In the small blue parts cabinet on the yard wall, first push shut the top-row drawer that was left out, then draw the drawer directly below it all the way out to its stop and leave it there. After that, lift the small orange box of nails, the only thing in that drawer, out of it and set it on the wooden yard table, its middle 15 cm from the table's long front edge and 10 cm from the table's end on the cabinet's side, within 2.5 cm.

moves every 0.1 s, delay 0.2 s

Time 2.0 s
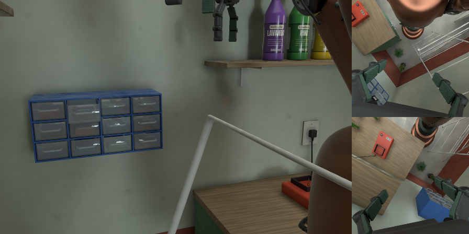C512 R539494513500600500454500411138e582465445 L505482396500600500454500411138e535459326

hold
R501497500e486503494 L501497500
R502489500e467505489 L502489499e503490500
R502479499e467499489 L502479499e505481501
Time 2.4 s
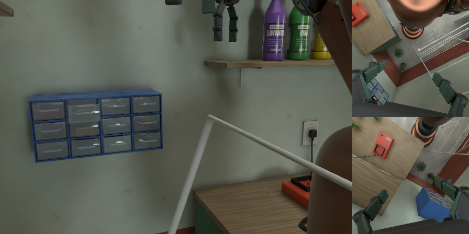C512 R539494513500600500454500411138e581465444 L506481396500600500454500411138e535459326

R502470500e481487495 L502471499e507474502
R501469500e496478501 L502470501e507472503
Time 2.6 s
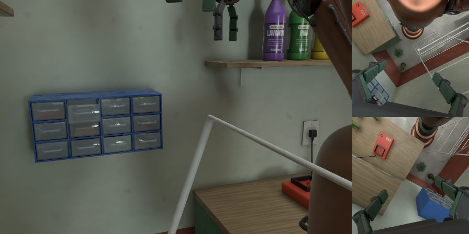C512 R539491513500600500454500411138e575466442 L505479396500600500454500411138e536457326

R500473500e503474502 L500473500e506471502
R498481500e503479503 L498481500e504478502
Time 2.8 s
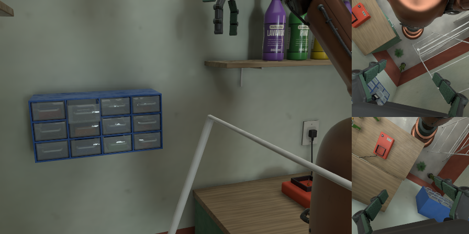C512 R539485513500600500454500411138e573463442 L506473396500600500454500411138e537452327

R497491500
L498497501
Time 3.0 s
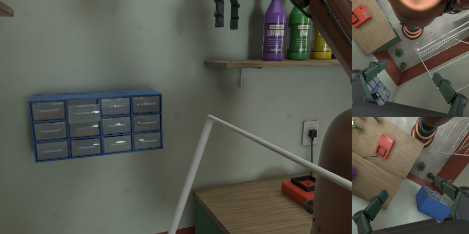C512 R539482513500600500454500411138e574459443 L506469396500600500454500411138e538448327

hold
hold
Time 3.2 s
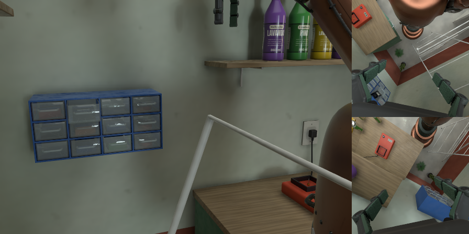C512 R539482513500600500454500411138e574458443 L505469396500600500454500411138e538447327

hold
hold
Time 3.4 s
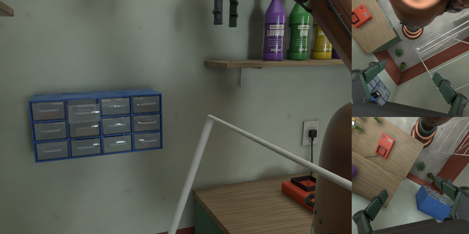C512 R538482513500600500454500411138e574458443 L505469396500600500454500411138e538447327

R490508492502496502460
R479519483503492504460
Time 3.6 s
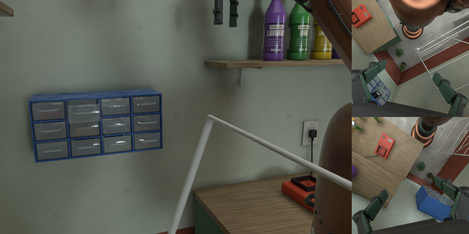C512 R539482513500600500454500411138e574458443 L505469396500600500454500411138e538447327

R466529473505488507460 L500500499
R458535466506486508460e488499440
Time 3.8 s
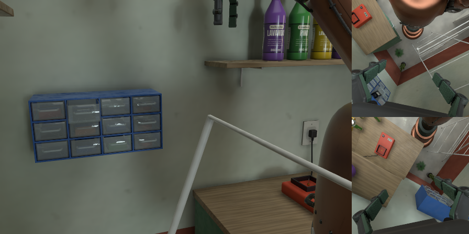C512 R535485511497600502459500409129e573457439 L506469397500600500454500411138e538447327

R453537462507484509460e484505438
R451538461507484509460e479513439
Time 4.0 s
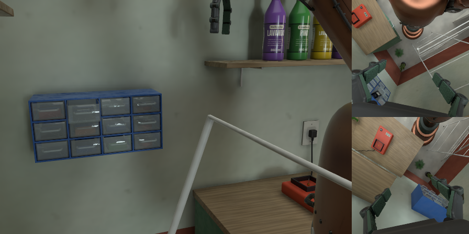C512 R528491505492600505466502406111e570457430 L505469396500600500454500411138e538447327

R449537462507484509460e471523442
R448536463507485509460e467531446
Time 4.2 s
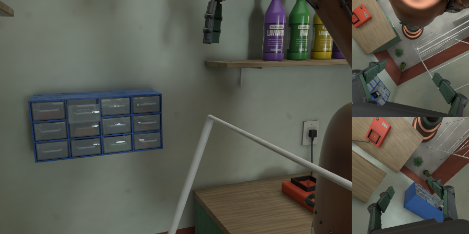C512 R520497499487599508475504403093e568458420 L505469396500600500454500411138e538447327

R446534463507485509460e467535451
R446533463506485509460e467541455
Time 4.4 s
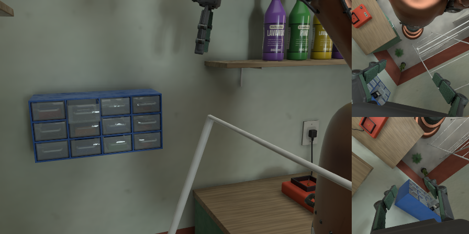C512 R514501494483598509481506402079e562463411 L505469396500600500454500411138e538447327

R445532464506486508460
R443532465506486508460
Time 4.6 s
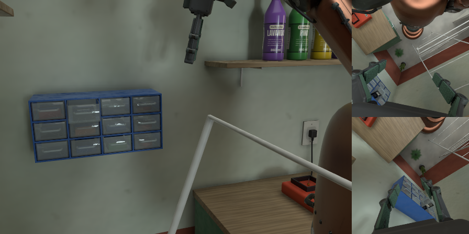C512 R505507488477597512489509401061e557469404 L505469396500600500454500411138e538447327

R442532465506486508460
R441531466505486508460
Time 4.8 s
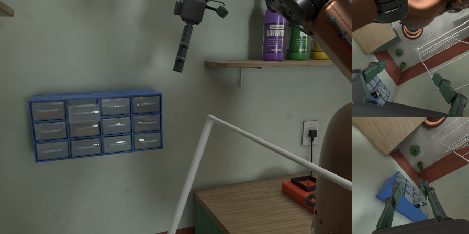C512 R494513481471595513498513401039e553475398 L505469396500600500454500411138e538447327

R441530467505487508466
R440530469505487508500e489523483
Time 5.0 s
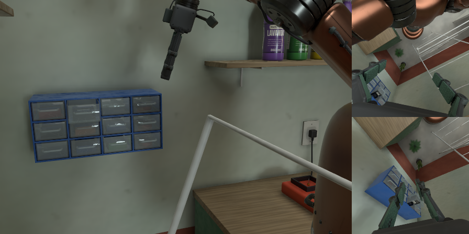C512 R487517477467594513503515401025e551479393 L505469396500600500454500411138e538447327

R438530471505488508500e489523487
R438530474505488507500e488523492
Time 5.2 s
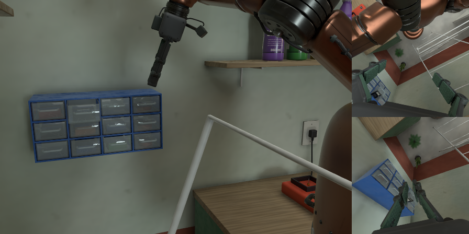C512 R477522472463592514509518402007e549484390 L505469396500600500454500411138e538447327

R437531477505488507500e486524498
R436532480505489507500
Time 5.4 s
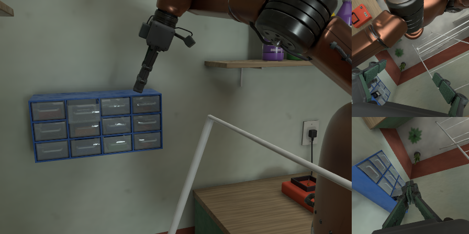C512 R467527468459590514515521404000e547487389 L505469396500600500454500411138e538447327

R436533485504489507500
R439533491504490507500
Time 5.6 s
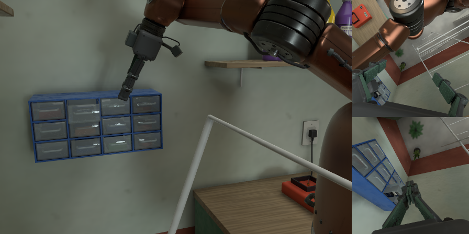C512 R454533464454588513522526406000e545491389 L505469396500600500454500411138e538447327

R446530497503491506500
R457525501502493505500
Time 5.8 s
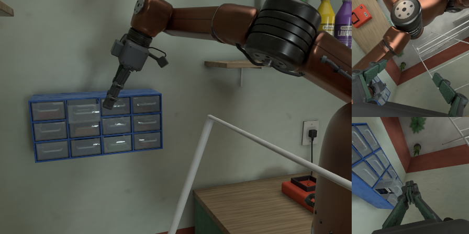C512 R447537462451586512525528407000e542495391 L505469396500600500454500411138e538447327

R472516503
hold
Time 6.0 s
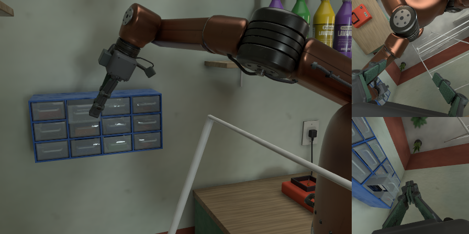C512 R438543462448585511529530409000e539498395 L505469396500600500454500411138e538447327

R495502501
R499499500501500501500
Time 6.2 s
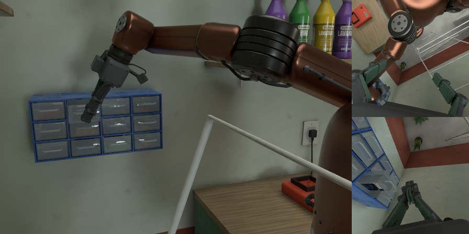C512 R435544463447584511530530409000e538500397 L505469396500600500454500411138e538447327

hold
hold
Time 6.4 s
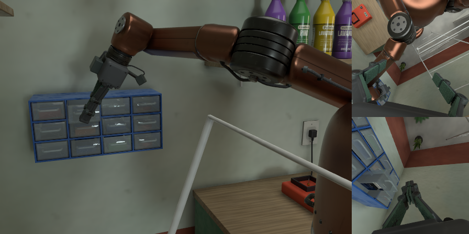C512 R435544463447584511530530409000e537500397 L505469396500600500454500411138e538447327

R496499511
R492499521502500501500
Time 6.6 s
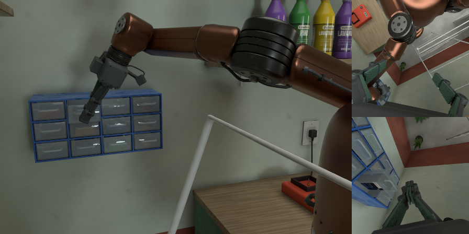C512 R435544463447584511529531410000e538500396 L505469396500600500454500411138e538447327

R489500532503500502500
R488501537505500504500
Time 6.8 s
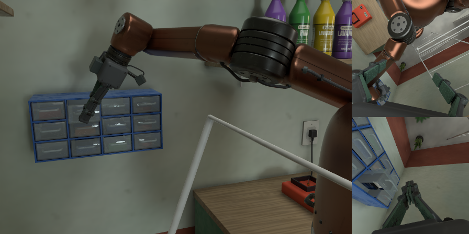C512 R434544465447584512529531410000e537500399 L505469396500600500454500411138e538447327

R489501539506499506500e491513519
R489501539507498508500
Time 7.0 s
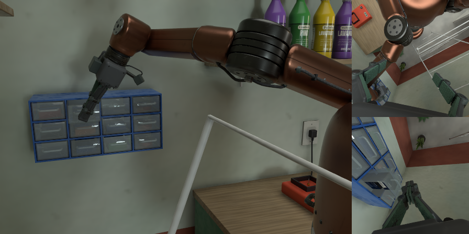C512 R432544471446583514529534410000e536501403 L505469396500600500454500411138e538447327

R490501539506497509500
R490501539506497509500
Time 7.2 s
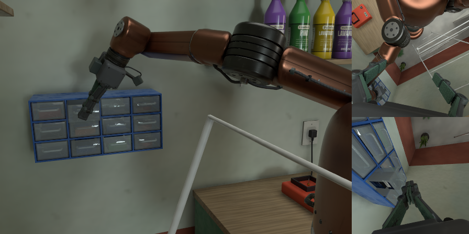C512 R430544476442580516529538412000e534503406 L505469396500600500454500411138e538447327

R492501535505498508500
R493501530504499506500e495510515
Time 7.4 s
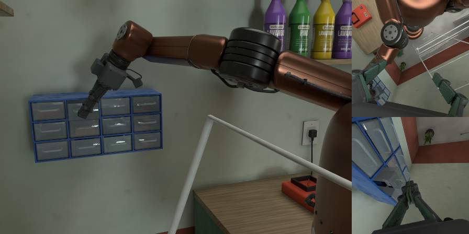C512 R428544484437576517529543414000e533505409 L505469396500600500454500411138e538447327

R495501523503499504500e495512513
R496501517e495512512
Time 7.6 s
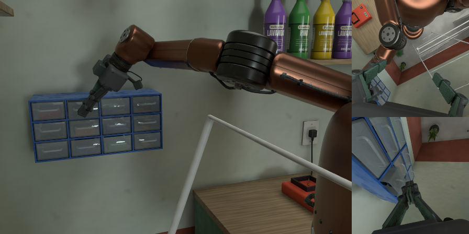C512 R427544487435574518528545415000e533506411 L505469396500600500454500411138e538447327

R498500511e497508508
hold
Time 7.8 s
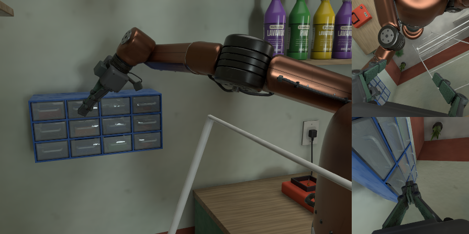C512 R426544490434572518528547416000e532508413 L505469396500600500454500411138e538447327

R500500504
R500500504500501500500
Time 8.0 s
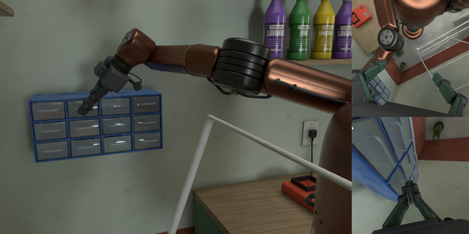C512 R426544491433572518528547416000e531509414 L505469396500600500454500411138e538447327

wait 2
R504505496500501500524
R507511490
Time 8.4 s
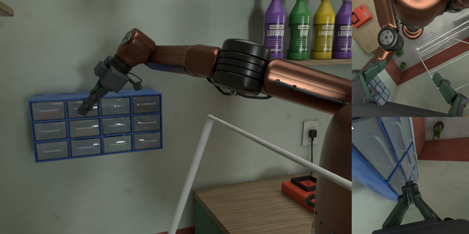C512 R426544491434572518528547416000e531509414 L505469396500600500454500411138e538447327

R507521490
R504529495
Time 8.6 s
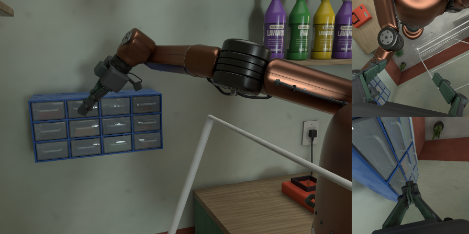C512 R426545490433572519527547416001e531509412 L505469396500600500454500411138e538447327

R499529503
R497526508
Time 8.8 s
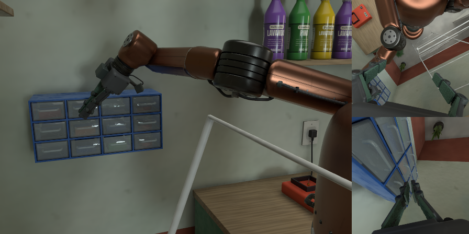C512 R428548489433572519527547416018e531511409 L505469396500600500454500411138e538447327

R497520509
R499515507
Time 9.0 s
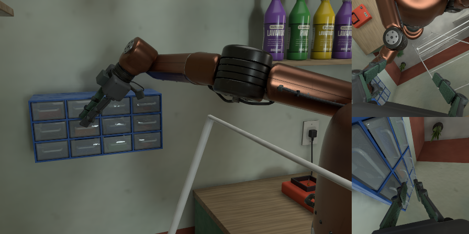C512 R428553489434572519527547416024e530513410 L505469396500600500454500411138e538447327

R499511504
R500508501
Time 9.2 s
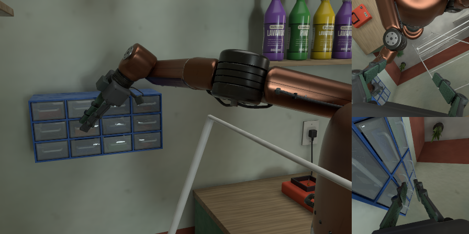C512 R427556491434573519527547416024e530514411 L505469396500600500454500411138e538447327

R500505498
R502503494499501499500
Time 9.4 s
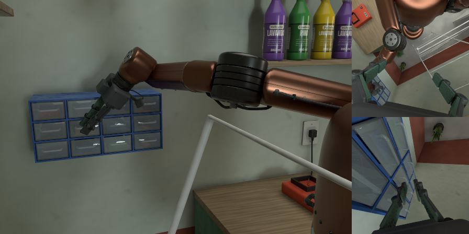C512 R427558491434572519527547416024e530515412 L505469396500600500454500411138e538447327

R504501487498501497500
R507500478497502495500
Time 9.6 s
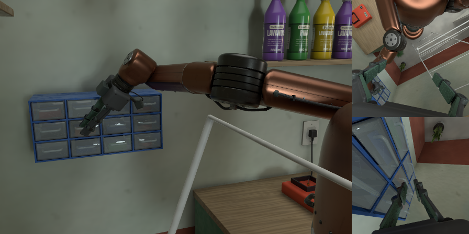C512 R427559491434572519527547416024e530516411 L505469396500600500454500411138e538447327

R509500469496502493500
R511500463495503492500
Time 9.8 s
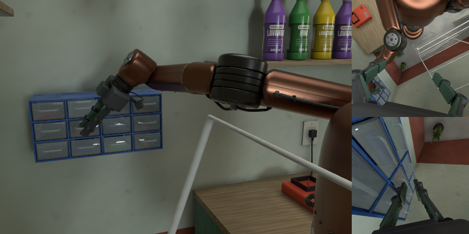C512 R428559489435574519527545415025e530515409 L505469396500600500454500411138e538447327

R511500460495503491500
R511500460494502491500
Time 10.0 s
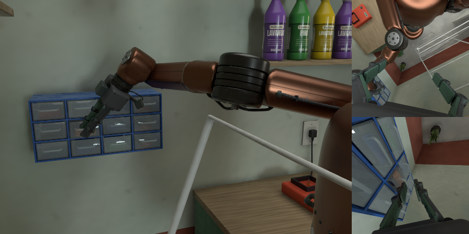C512 R429559484439577518527542414025e531514406 L505469396500600500454500411138e538447327

R511500462494501493500
R510500466493500495500
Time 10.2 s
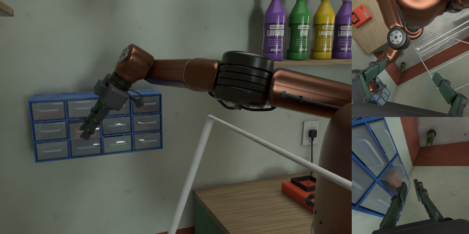C512 R430559479442579518528540412025e531514403 L505469396500600500454500411138e538447327

R508500471494500497500
R507500477
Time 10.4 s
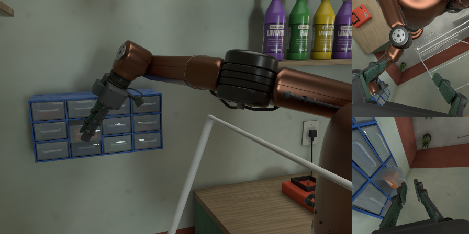C512 R432559474445582516528536411025e532513400 L505469396500600500454500411138e538447327

R505500482497500499500
R504500486
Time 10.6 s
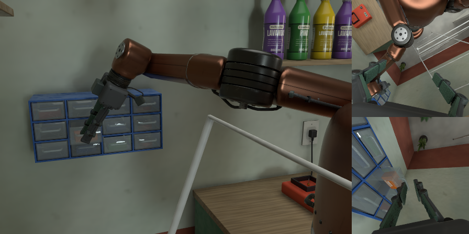C512 R434558469446583513529532410025e533512398 L505469396500600500454500411138e538447327

hold
hold
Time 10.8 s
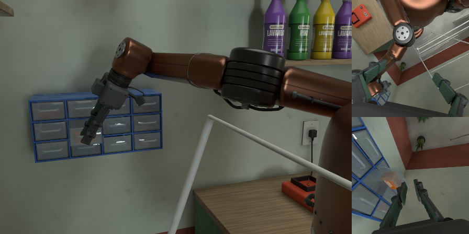C512 R434558467447584512528531409024e533512396 L505469396500600500454500411138e538447327

hold
hold
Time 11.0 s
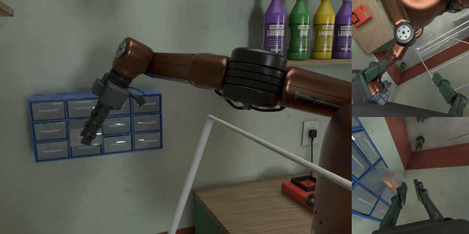C512 R434558466447584512528531409025e534512395 L505469396500600500454500411138e538447327

R503496497
R505489499498499500500e502490503
R507475498493498501500e504481509
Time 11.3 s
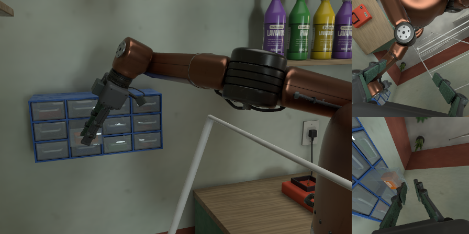C512 R434558466447584512528531409025e534512395 L505469396500600500454500411138e538447327

R507462500488498503475e504471521
R499460518484498504500e499474548
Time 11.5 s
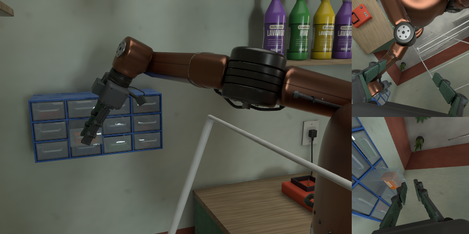C512 R435557466447584510529529409024e534511396 L505469396500600500454500411138e538447327

R489471540482498505500e493488574
R481491551484498505500e490506581
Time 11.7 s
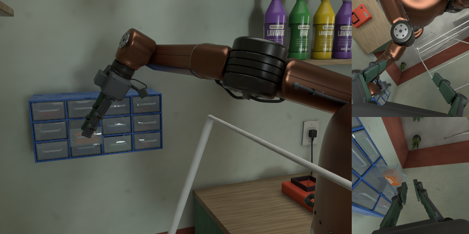C512 R436549466445583503530523407017e534505401 L506469396500600500454500411138e538447327

R480508549486498506500e490521573
R485521532e491527548
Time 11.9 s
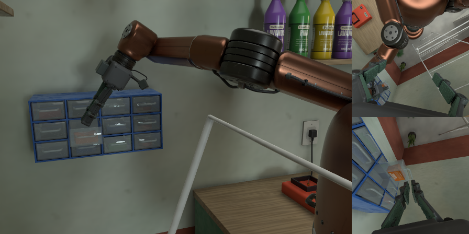C512 R432546477442581493530513406000e533505414 L505469396500600500454500411138e538447327

R490527516e493523525
R494526505e495519506
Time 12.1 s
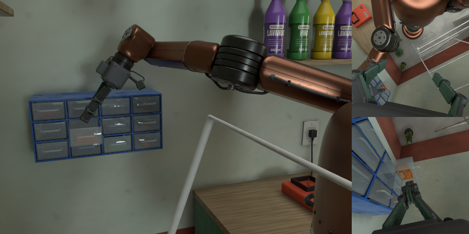C512 R430550482441579488531509405000e531509425 L505469397500600500454500411138e538447327

R497521502e497512498
R499513502
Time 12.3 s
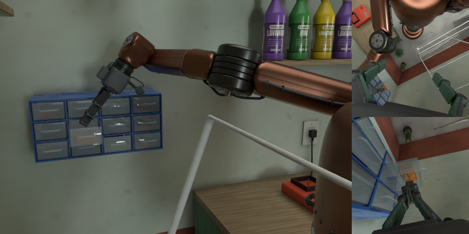C512 R429554483440579487531508405000e530512427 L505469396500600500454500411138e538447327

R500506502
R500502504
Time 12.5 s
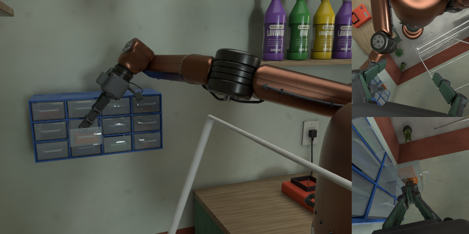C512 R428556483439579487531509405000e530514426 L505469396500600500454500411138e538447327

R498502506
R497502510
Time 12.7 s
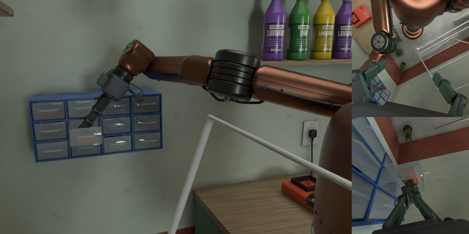C512 R428556483439578487531509405000e530514427 L505469396500600500454500411138e538447327

R497502511
R499499508
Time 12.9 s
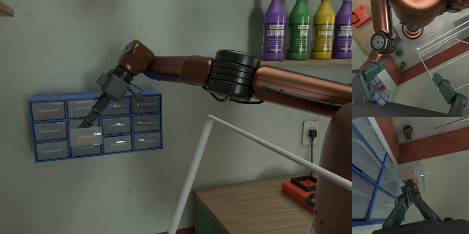C512 R428556484439579488531509405000e530514428 L505469396500600500454500411138e538447327

R501496504
R506494502
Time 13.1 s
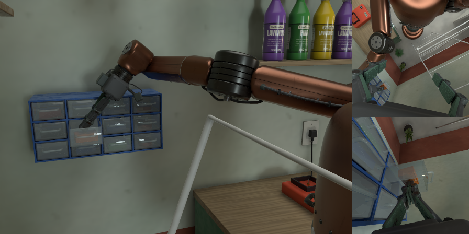C512 R428556486440579487531509405000e530514431 L505469396500600500454500411138e538447327

R511492502500500500540
R514493502500500501540
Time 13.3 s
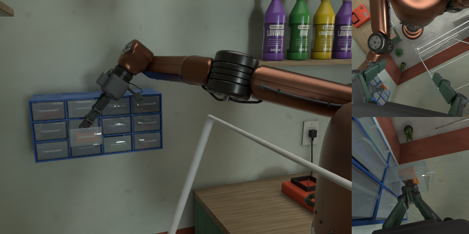C512 R428556487440579487531509405000e530514431 L505469396500600500454500411138e538447327

R513496502500500500540
R509499501500500500540
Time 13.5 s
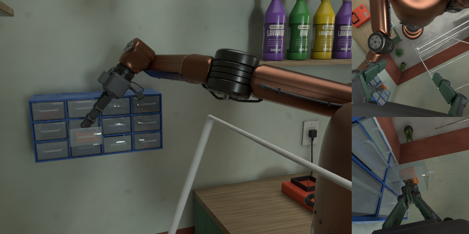C512 R431554487439578488531509405008e530513429 L505469396500600500454500411138e538447327

R504500500500500500540
R502500500500500500534
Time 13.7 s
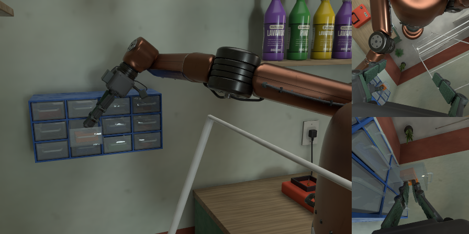C512 R432554487439578488531509405025e530512428 L505469396500600500454500411138e538447327

R501499500
hold
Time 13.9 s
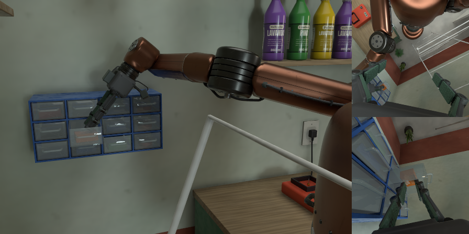C512 R432554487439578488531509405039e530512427 L505469396500600500454500411138e538447327

hold
hold
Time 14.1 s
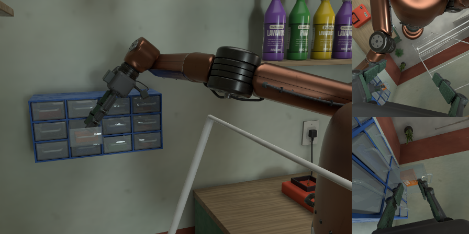C512 R432554487439578488531509405055e530512428 L505469396500600500454500411138e538447327

hold
R498503500499500500500
R496507501498500499500
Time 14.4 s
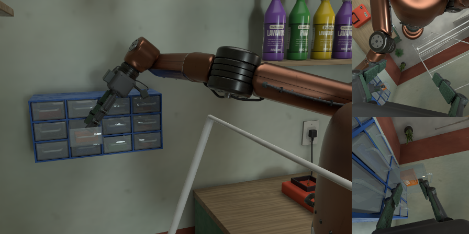C512 R432554487439578488531509405055e530512428 L505469396500600500454500411138e538447327

R495510501
R494510500
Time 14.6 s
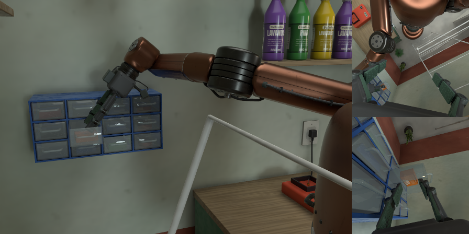C512 R431555487440579487531507405055e530513429 L505469396500600500454500411138e538447327

R496509499
R497506498
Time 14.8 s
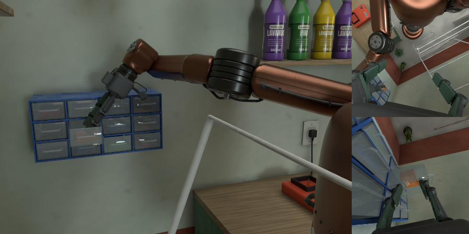C512 R431557488440579486531507405055e530514430 L505469396500600500454500411138e538447327

R498504498
R499502499
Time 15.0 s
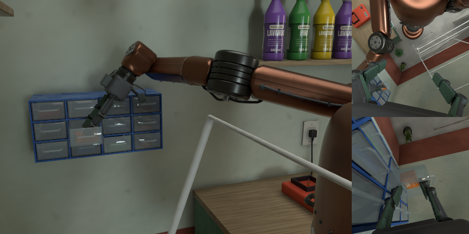C512 R430558487440579486531507405055e530514430 L505469396500600500454500411138e538447327

hold
R500500500500500500487
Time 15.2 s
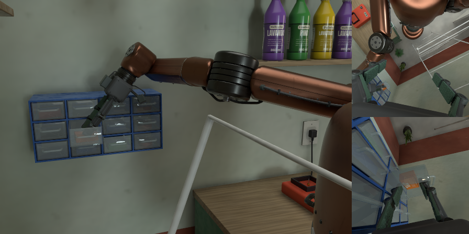C512 R430558487440579486531507405055e530515430 L505469396500600500454500411138e538447327

hold
hold
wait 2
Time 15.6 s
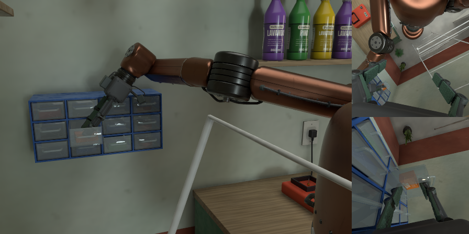C512 R430558487440579486531507405055e530515430 L505469396500600500454500411138e538447327

hold
hold
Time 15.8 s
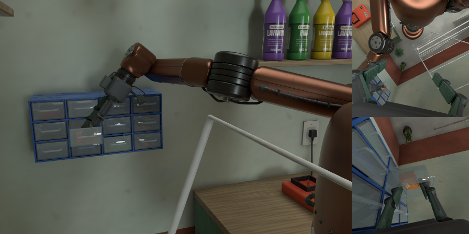C512 R430558487440579486531507405048e530515430 L505469396500600500454500411138e538447327

hold
R501498500500500500495
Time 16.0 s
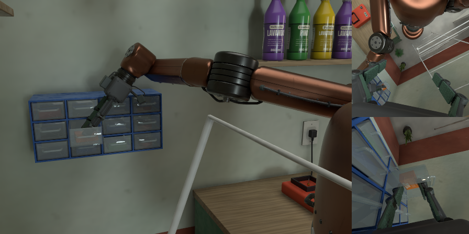C512 R430558487440579486531507405046e530515430 L505469396500600500454500411138e538447327

R503495500
R505491500
R507486497
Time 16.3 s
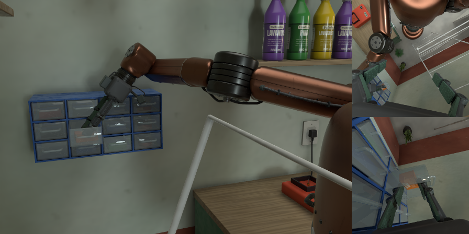C512 R430558487440579486531507405046e530515430 L505469396500600500454500411138e538447327

R507483493
R506480490
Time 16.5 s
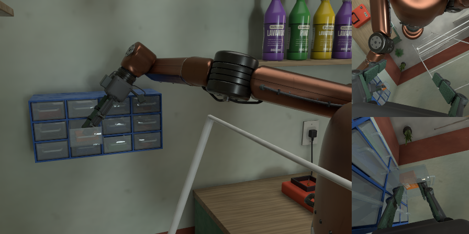C512 R431556487440579486531507405046e530514430 L505469396500600500454500411138e538447327

R503479491
R501477493
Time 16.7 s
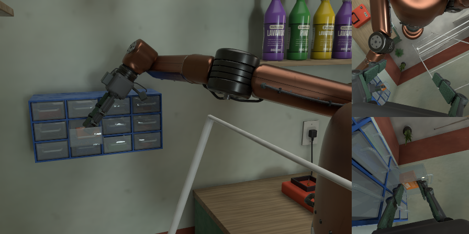C512 R432554486440579486531507405046e530512428 L505469396500600500454500411138e538447327

R500476496
R503474495
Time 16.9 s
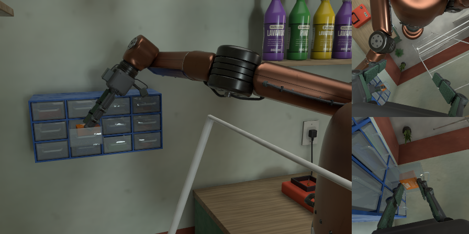C512 R432551485440579486531507405046e531510427 L505469396500600500454500411138e538447327

R507474492
R508480492
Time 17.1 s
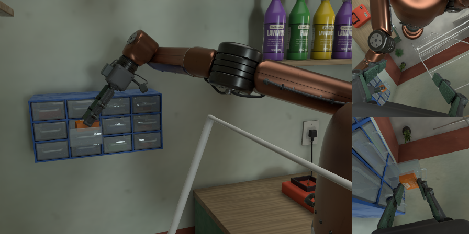C512 R432547484440579486531507405046e531509427 L505469396500600500454500411138e538447327

hold
R502495497
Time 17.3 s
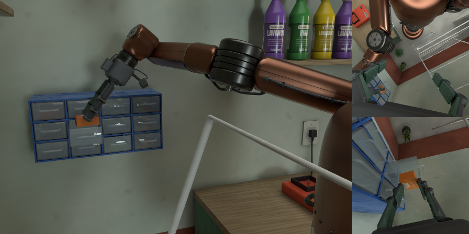C512 R433543483440579486531507405046e532507426 L505469396500600500454500411138e538447327

hold
hold
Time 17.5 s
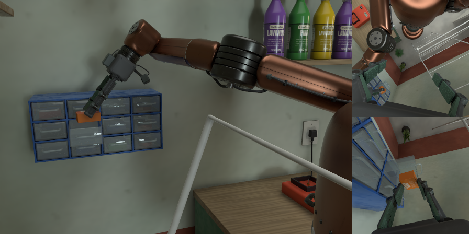C512 R434541482440579486531507405046e532506425 L505469396500600500454500411138e538447327

hold
hold
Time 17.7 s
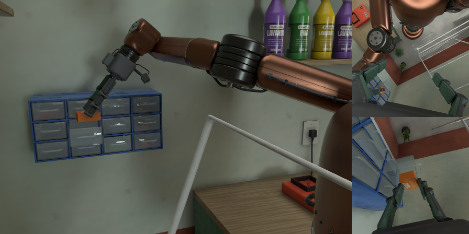C512 R434541482440579486531507405046e532506425 L505469396500600500454500411138e538447327

hold
hold
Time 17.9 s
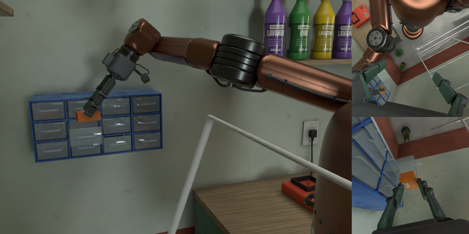C512 R434541482440579486531507405046e532506425 L505469396500600500454500411138e538447327

R501499499
R501499499
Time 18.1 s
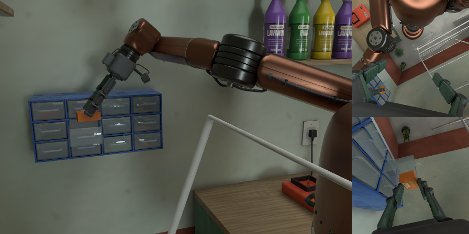C512 R434541482440579486531507405046e532506425 L505469396500600500454500411138e538447327

hold
hold
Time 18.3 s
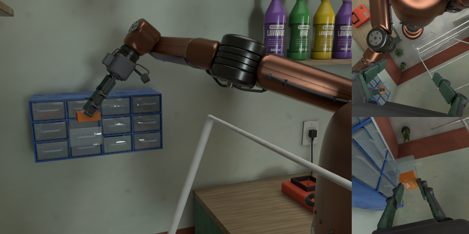C512 R434541482440579486531507405046e532506425 L505469396500600500454500411138e538447327

hold
R514498499
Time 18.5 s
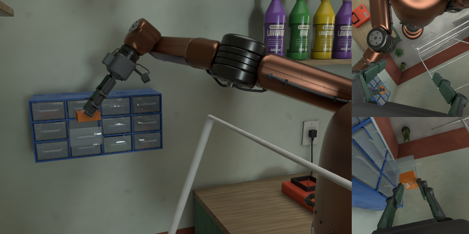C512 R434541482440579486531507405046e532506425 L505469396500600500454500411138e538447327

R529496497
R546494495
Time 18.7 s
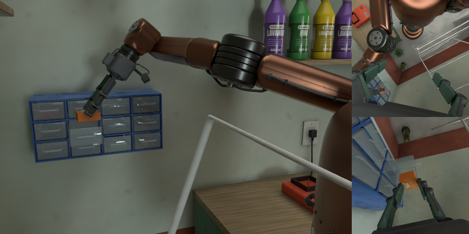C512 R435541482440579486531507405046e532506424 L505469396500600500454500411138e538447327

R557495493500499500500
R564499493500498499500e508487463
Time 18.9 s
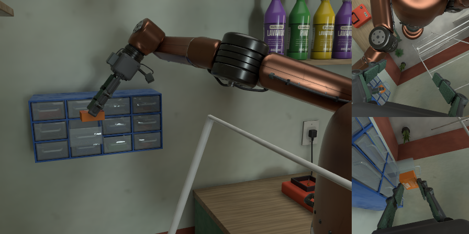C512 R443540481439578486531507405046e533504419 L505469396500600500454500411138e538447327

R568504493499497499500
R570509494499496499500
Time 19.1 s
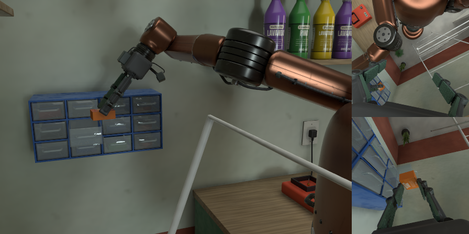C512 R453540480439578486531508405046e534503412 L505469396500600500454500411138e538447327

R571514494499495499500
R570518495500495499500
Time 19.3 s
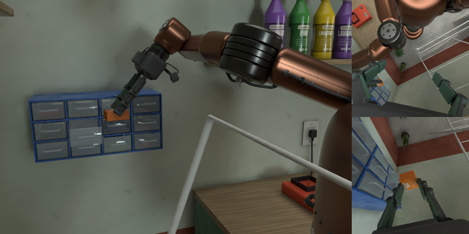C512 R464542479439578484533507406046e535501407 L505469396500600500454500411138e538447327

R568522495500494499500
R567526496500494499500e506489493
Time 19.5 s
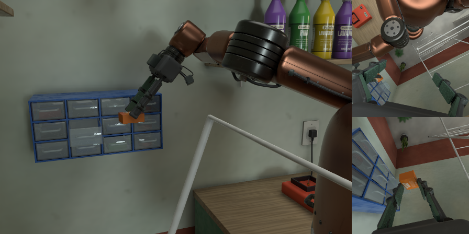C512 R472544478439578483535507407046e536501403 L505469396500600500454500411138e538447327

R565529496500493499500e508483499
R564532496499492499500e506484504
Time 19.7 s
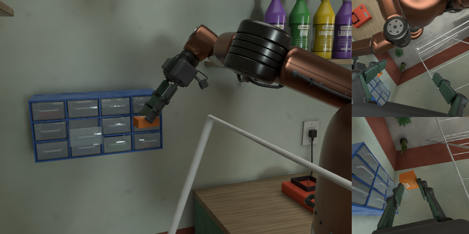C512 R483548478440578482538507408046e536500401 L505469396500600500454500411138e538447327

R563536496500492498500e502492510
R561539498500491498500
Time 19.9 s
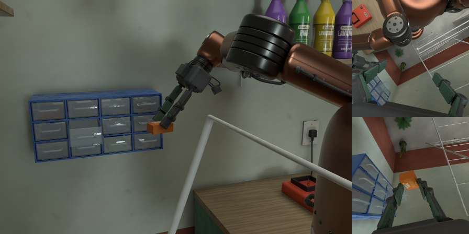C512 R493552477441578480541508409046e538497401 L505469396500600500454500411138e538447327

R560541498500491498500
R558543498499490499500
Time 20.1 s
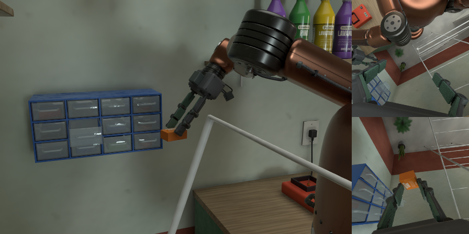C512 R505560477442578476546507412046e538497403 L505469396500600500454500411138e538447327

R557544499499490499500
R555546499499489499500
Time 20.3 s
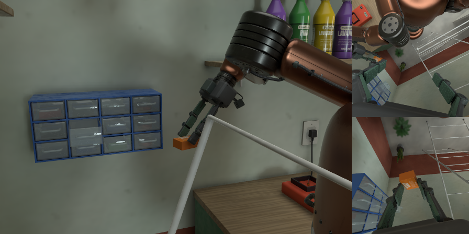C512 R514567477444578473551507414046e537497406 L505469396500600500454500411138e538447327

R554548500500488499500
R552549500500488500500e492515543
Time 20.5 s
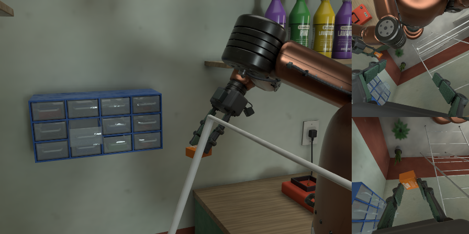C512 R523574477446578470556507417046e535499412 L505469396500600500454500411138e538447327

R551550500500488500500e493518546
R550551501500487499500e494522548
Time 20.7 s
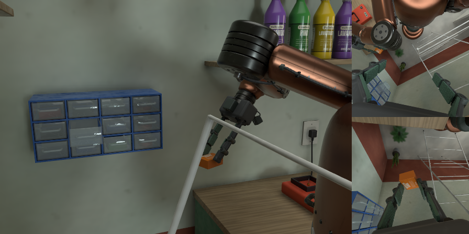C512 R531582477448578466561507421046e534502419 L505469396500600500454500411138e538447327

R549553501500486499500e494529548
R547554501501485499500e497533549
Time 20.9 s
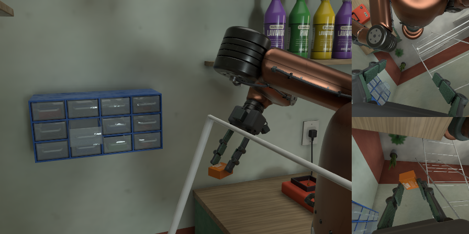C512 R539590477450578462567507426046e533505426 L505469396500600500454500411138e538447327

R545555501501485500500
R544556502501483500500
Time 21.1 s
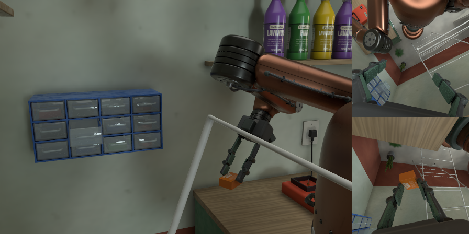C512 R545597477453578459571506430046e532510435 L505469396500600500454500411138e538447327

R543556502500482500500
R541557503500481499500
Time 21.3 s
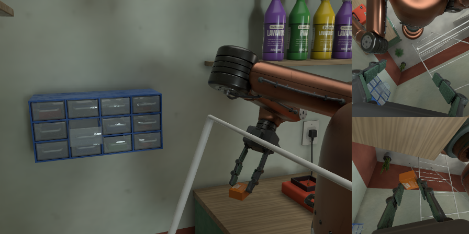C512 R552606477456578456577507436046e532516442 L505469396500600500454500411138e538447327

R539558502500480499500
R534553503501480499500
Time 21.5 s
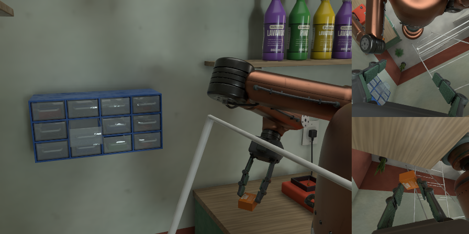C512 R559615478461578451583507445046e532523449 L505469396500600500454500411138e538447327

R529547502501480500500
R522537502501483500500
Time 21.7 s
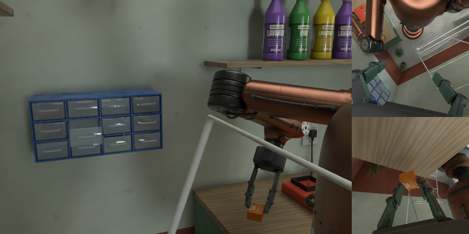C512 R564624478467578447589506455046e533531454 L505469396500600500454500411138e538447327

R515528502501486500500
R509522501
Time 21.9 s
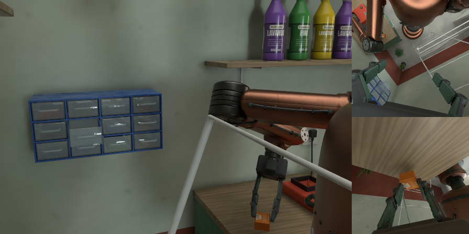C512 R569632479474578443594507466046e533537457 L505469396500600500454500411138e538447327

R504518501e500521498
R502516500500498500500e500520497
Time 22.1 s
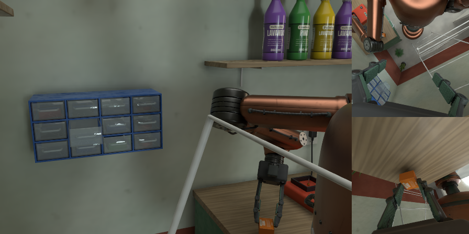C512 R570636479477578442595507471046e534541457 L505469396500600500454500411138e538447327

R500513500
R500509500
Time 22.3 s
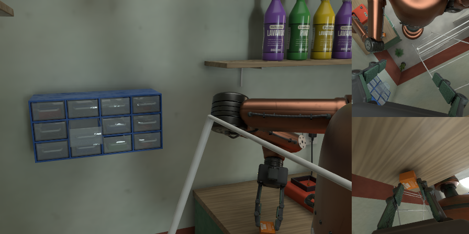C512 R571638479478579442596506471046e534544457 L505469396500600500454500411138e538447327

hold
hold
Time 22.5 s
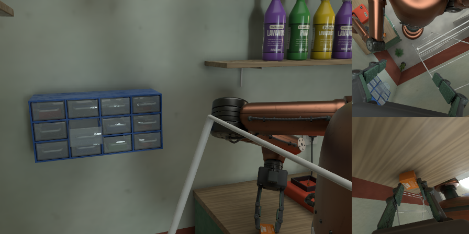C512 R571640479478578442596507472046e534546457 L505469396500600500454500411138e538446327

hold
R501499500500500500520
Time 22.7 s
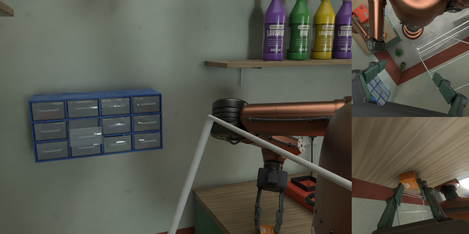C512 R571640479478578442596507472046e534546457 L505469396500600500454500411138e538446327

R501497500
R500491500
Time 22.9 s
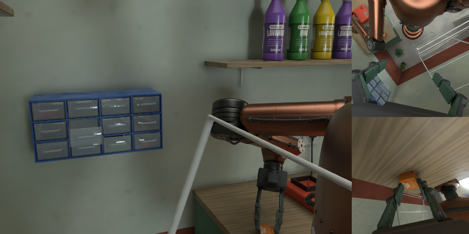C512 R571640479478578442596507472047e534547457 L505469396500600500454500411138e538446327

R500483500
R500471499
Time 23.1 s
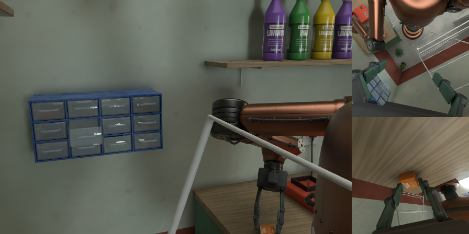C512 R571639479478578442596507472061e534546457 L505469396500600500454500411138e538446327

R500459499
R500451500
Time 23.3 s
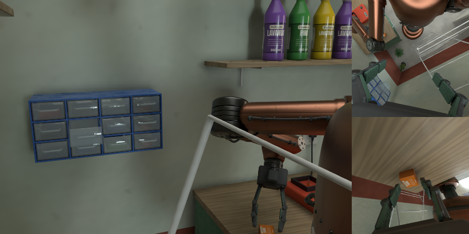C512 R571635479478578442596507472066e533544456 L505469396500600500454500411138e538446327

R500449500
R500455500
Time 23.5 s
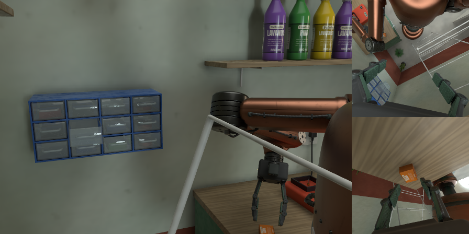C512 R571626479478579442596507472066e533538455 L505469396500600500454500411138e538446327

R500464499e501465497
R500477499e503473501
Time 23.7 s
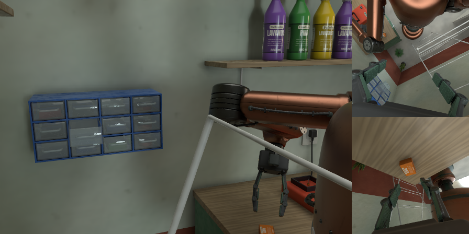C512 R571620479477579443596507472066e533533454 L505469396500600500454500411138e538446327

hold
R500495500
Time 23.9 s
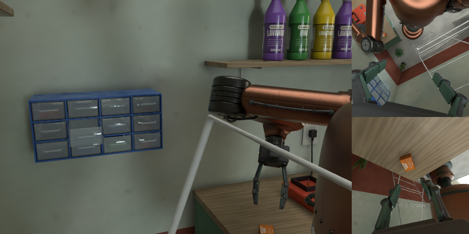C512 R571616479478579442596507472066e533528454 L505469396500600500454500411138e538447327

R500498500500500500500
hold
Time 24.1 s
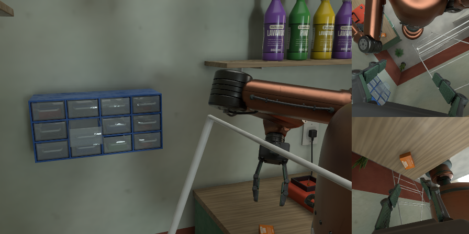C512 R571614479478578442596507472066e533526454 L505469396500600500454500411138e538447327

hold
R500500500
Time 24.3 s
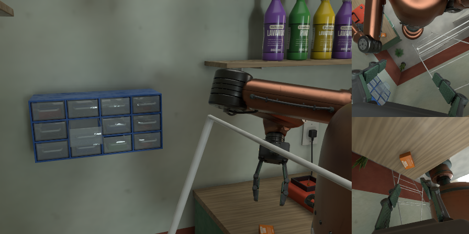C512 R571614479478578442596507472066e533526454 L505469396500600500454500411138e538447327

hold
hold
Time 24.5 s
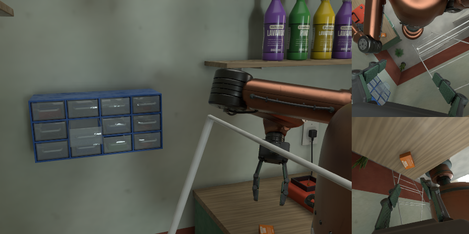C512 R571614479478579442596507472066e533526454 L505469396500600500454500411138e538447327

hold
hold
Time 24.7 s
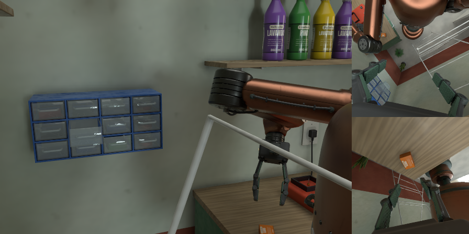C512 R571614479478579442596507472066e533526454 L505469396500600500454500411138e538447327

hold
hold
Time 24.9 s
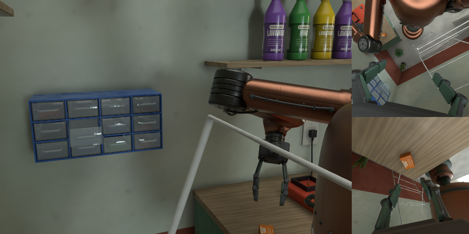C512 R571614479478579442596507472066e533526454 L505469396500600500454500411138e538447327

hold
hold
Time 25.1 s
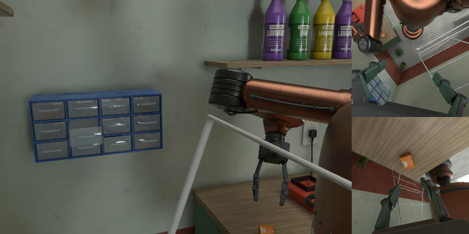C512 R571614479478579442596507472066e533526454 L505469396500600500454500411138e538447327

done
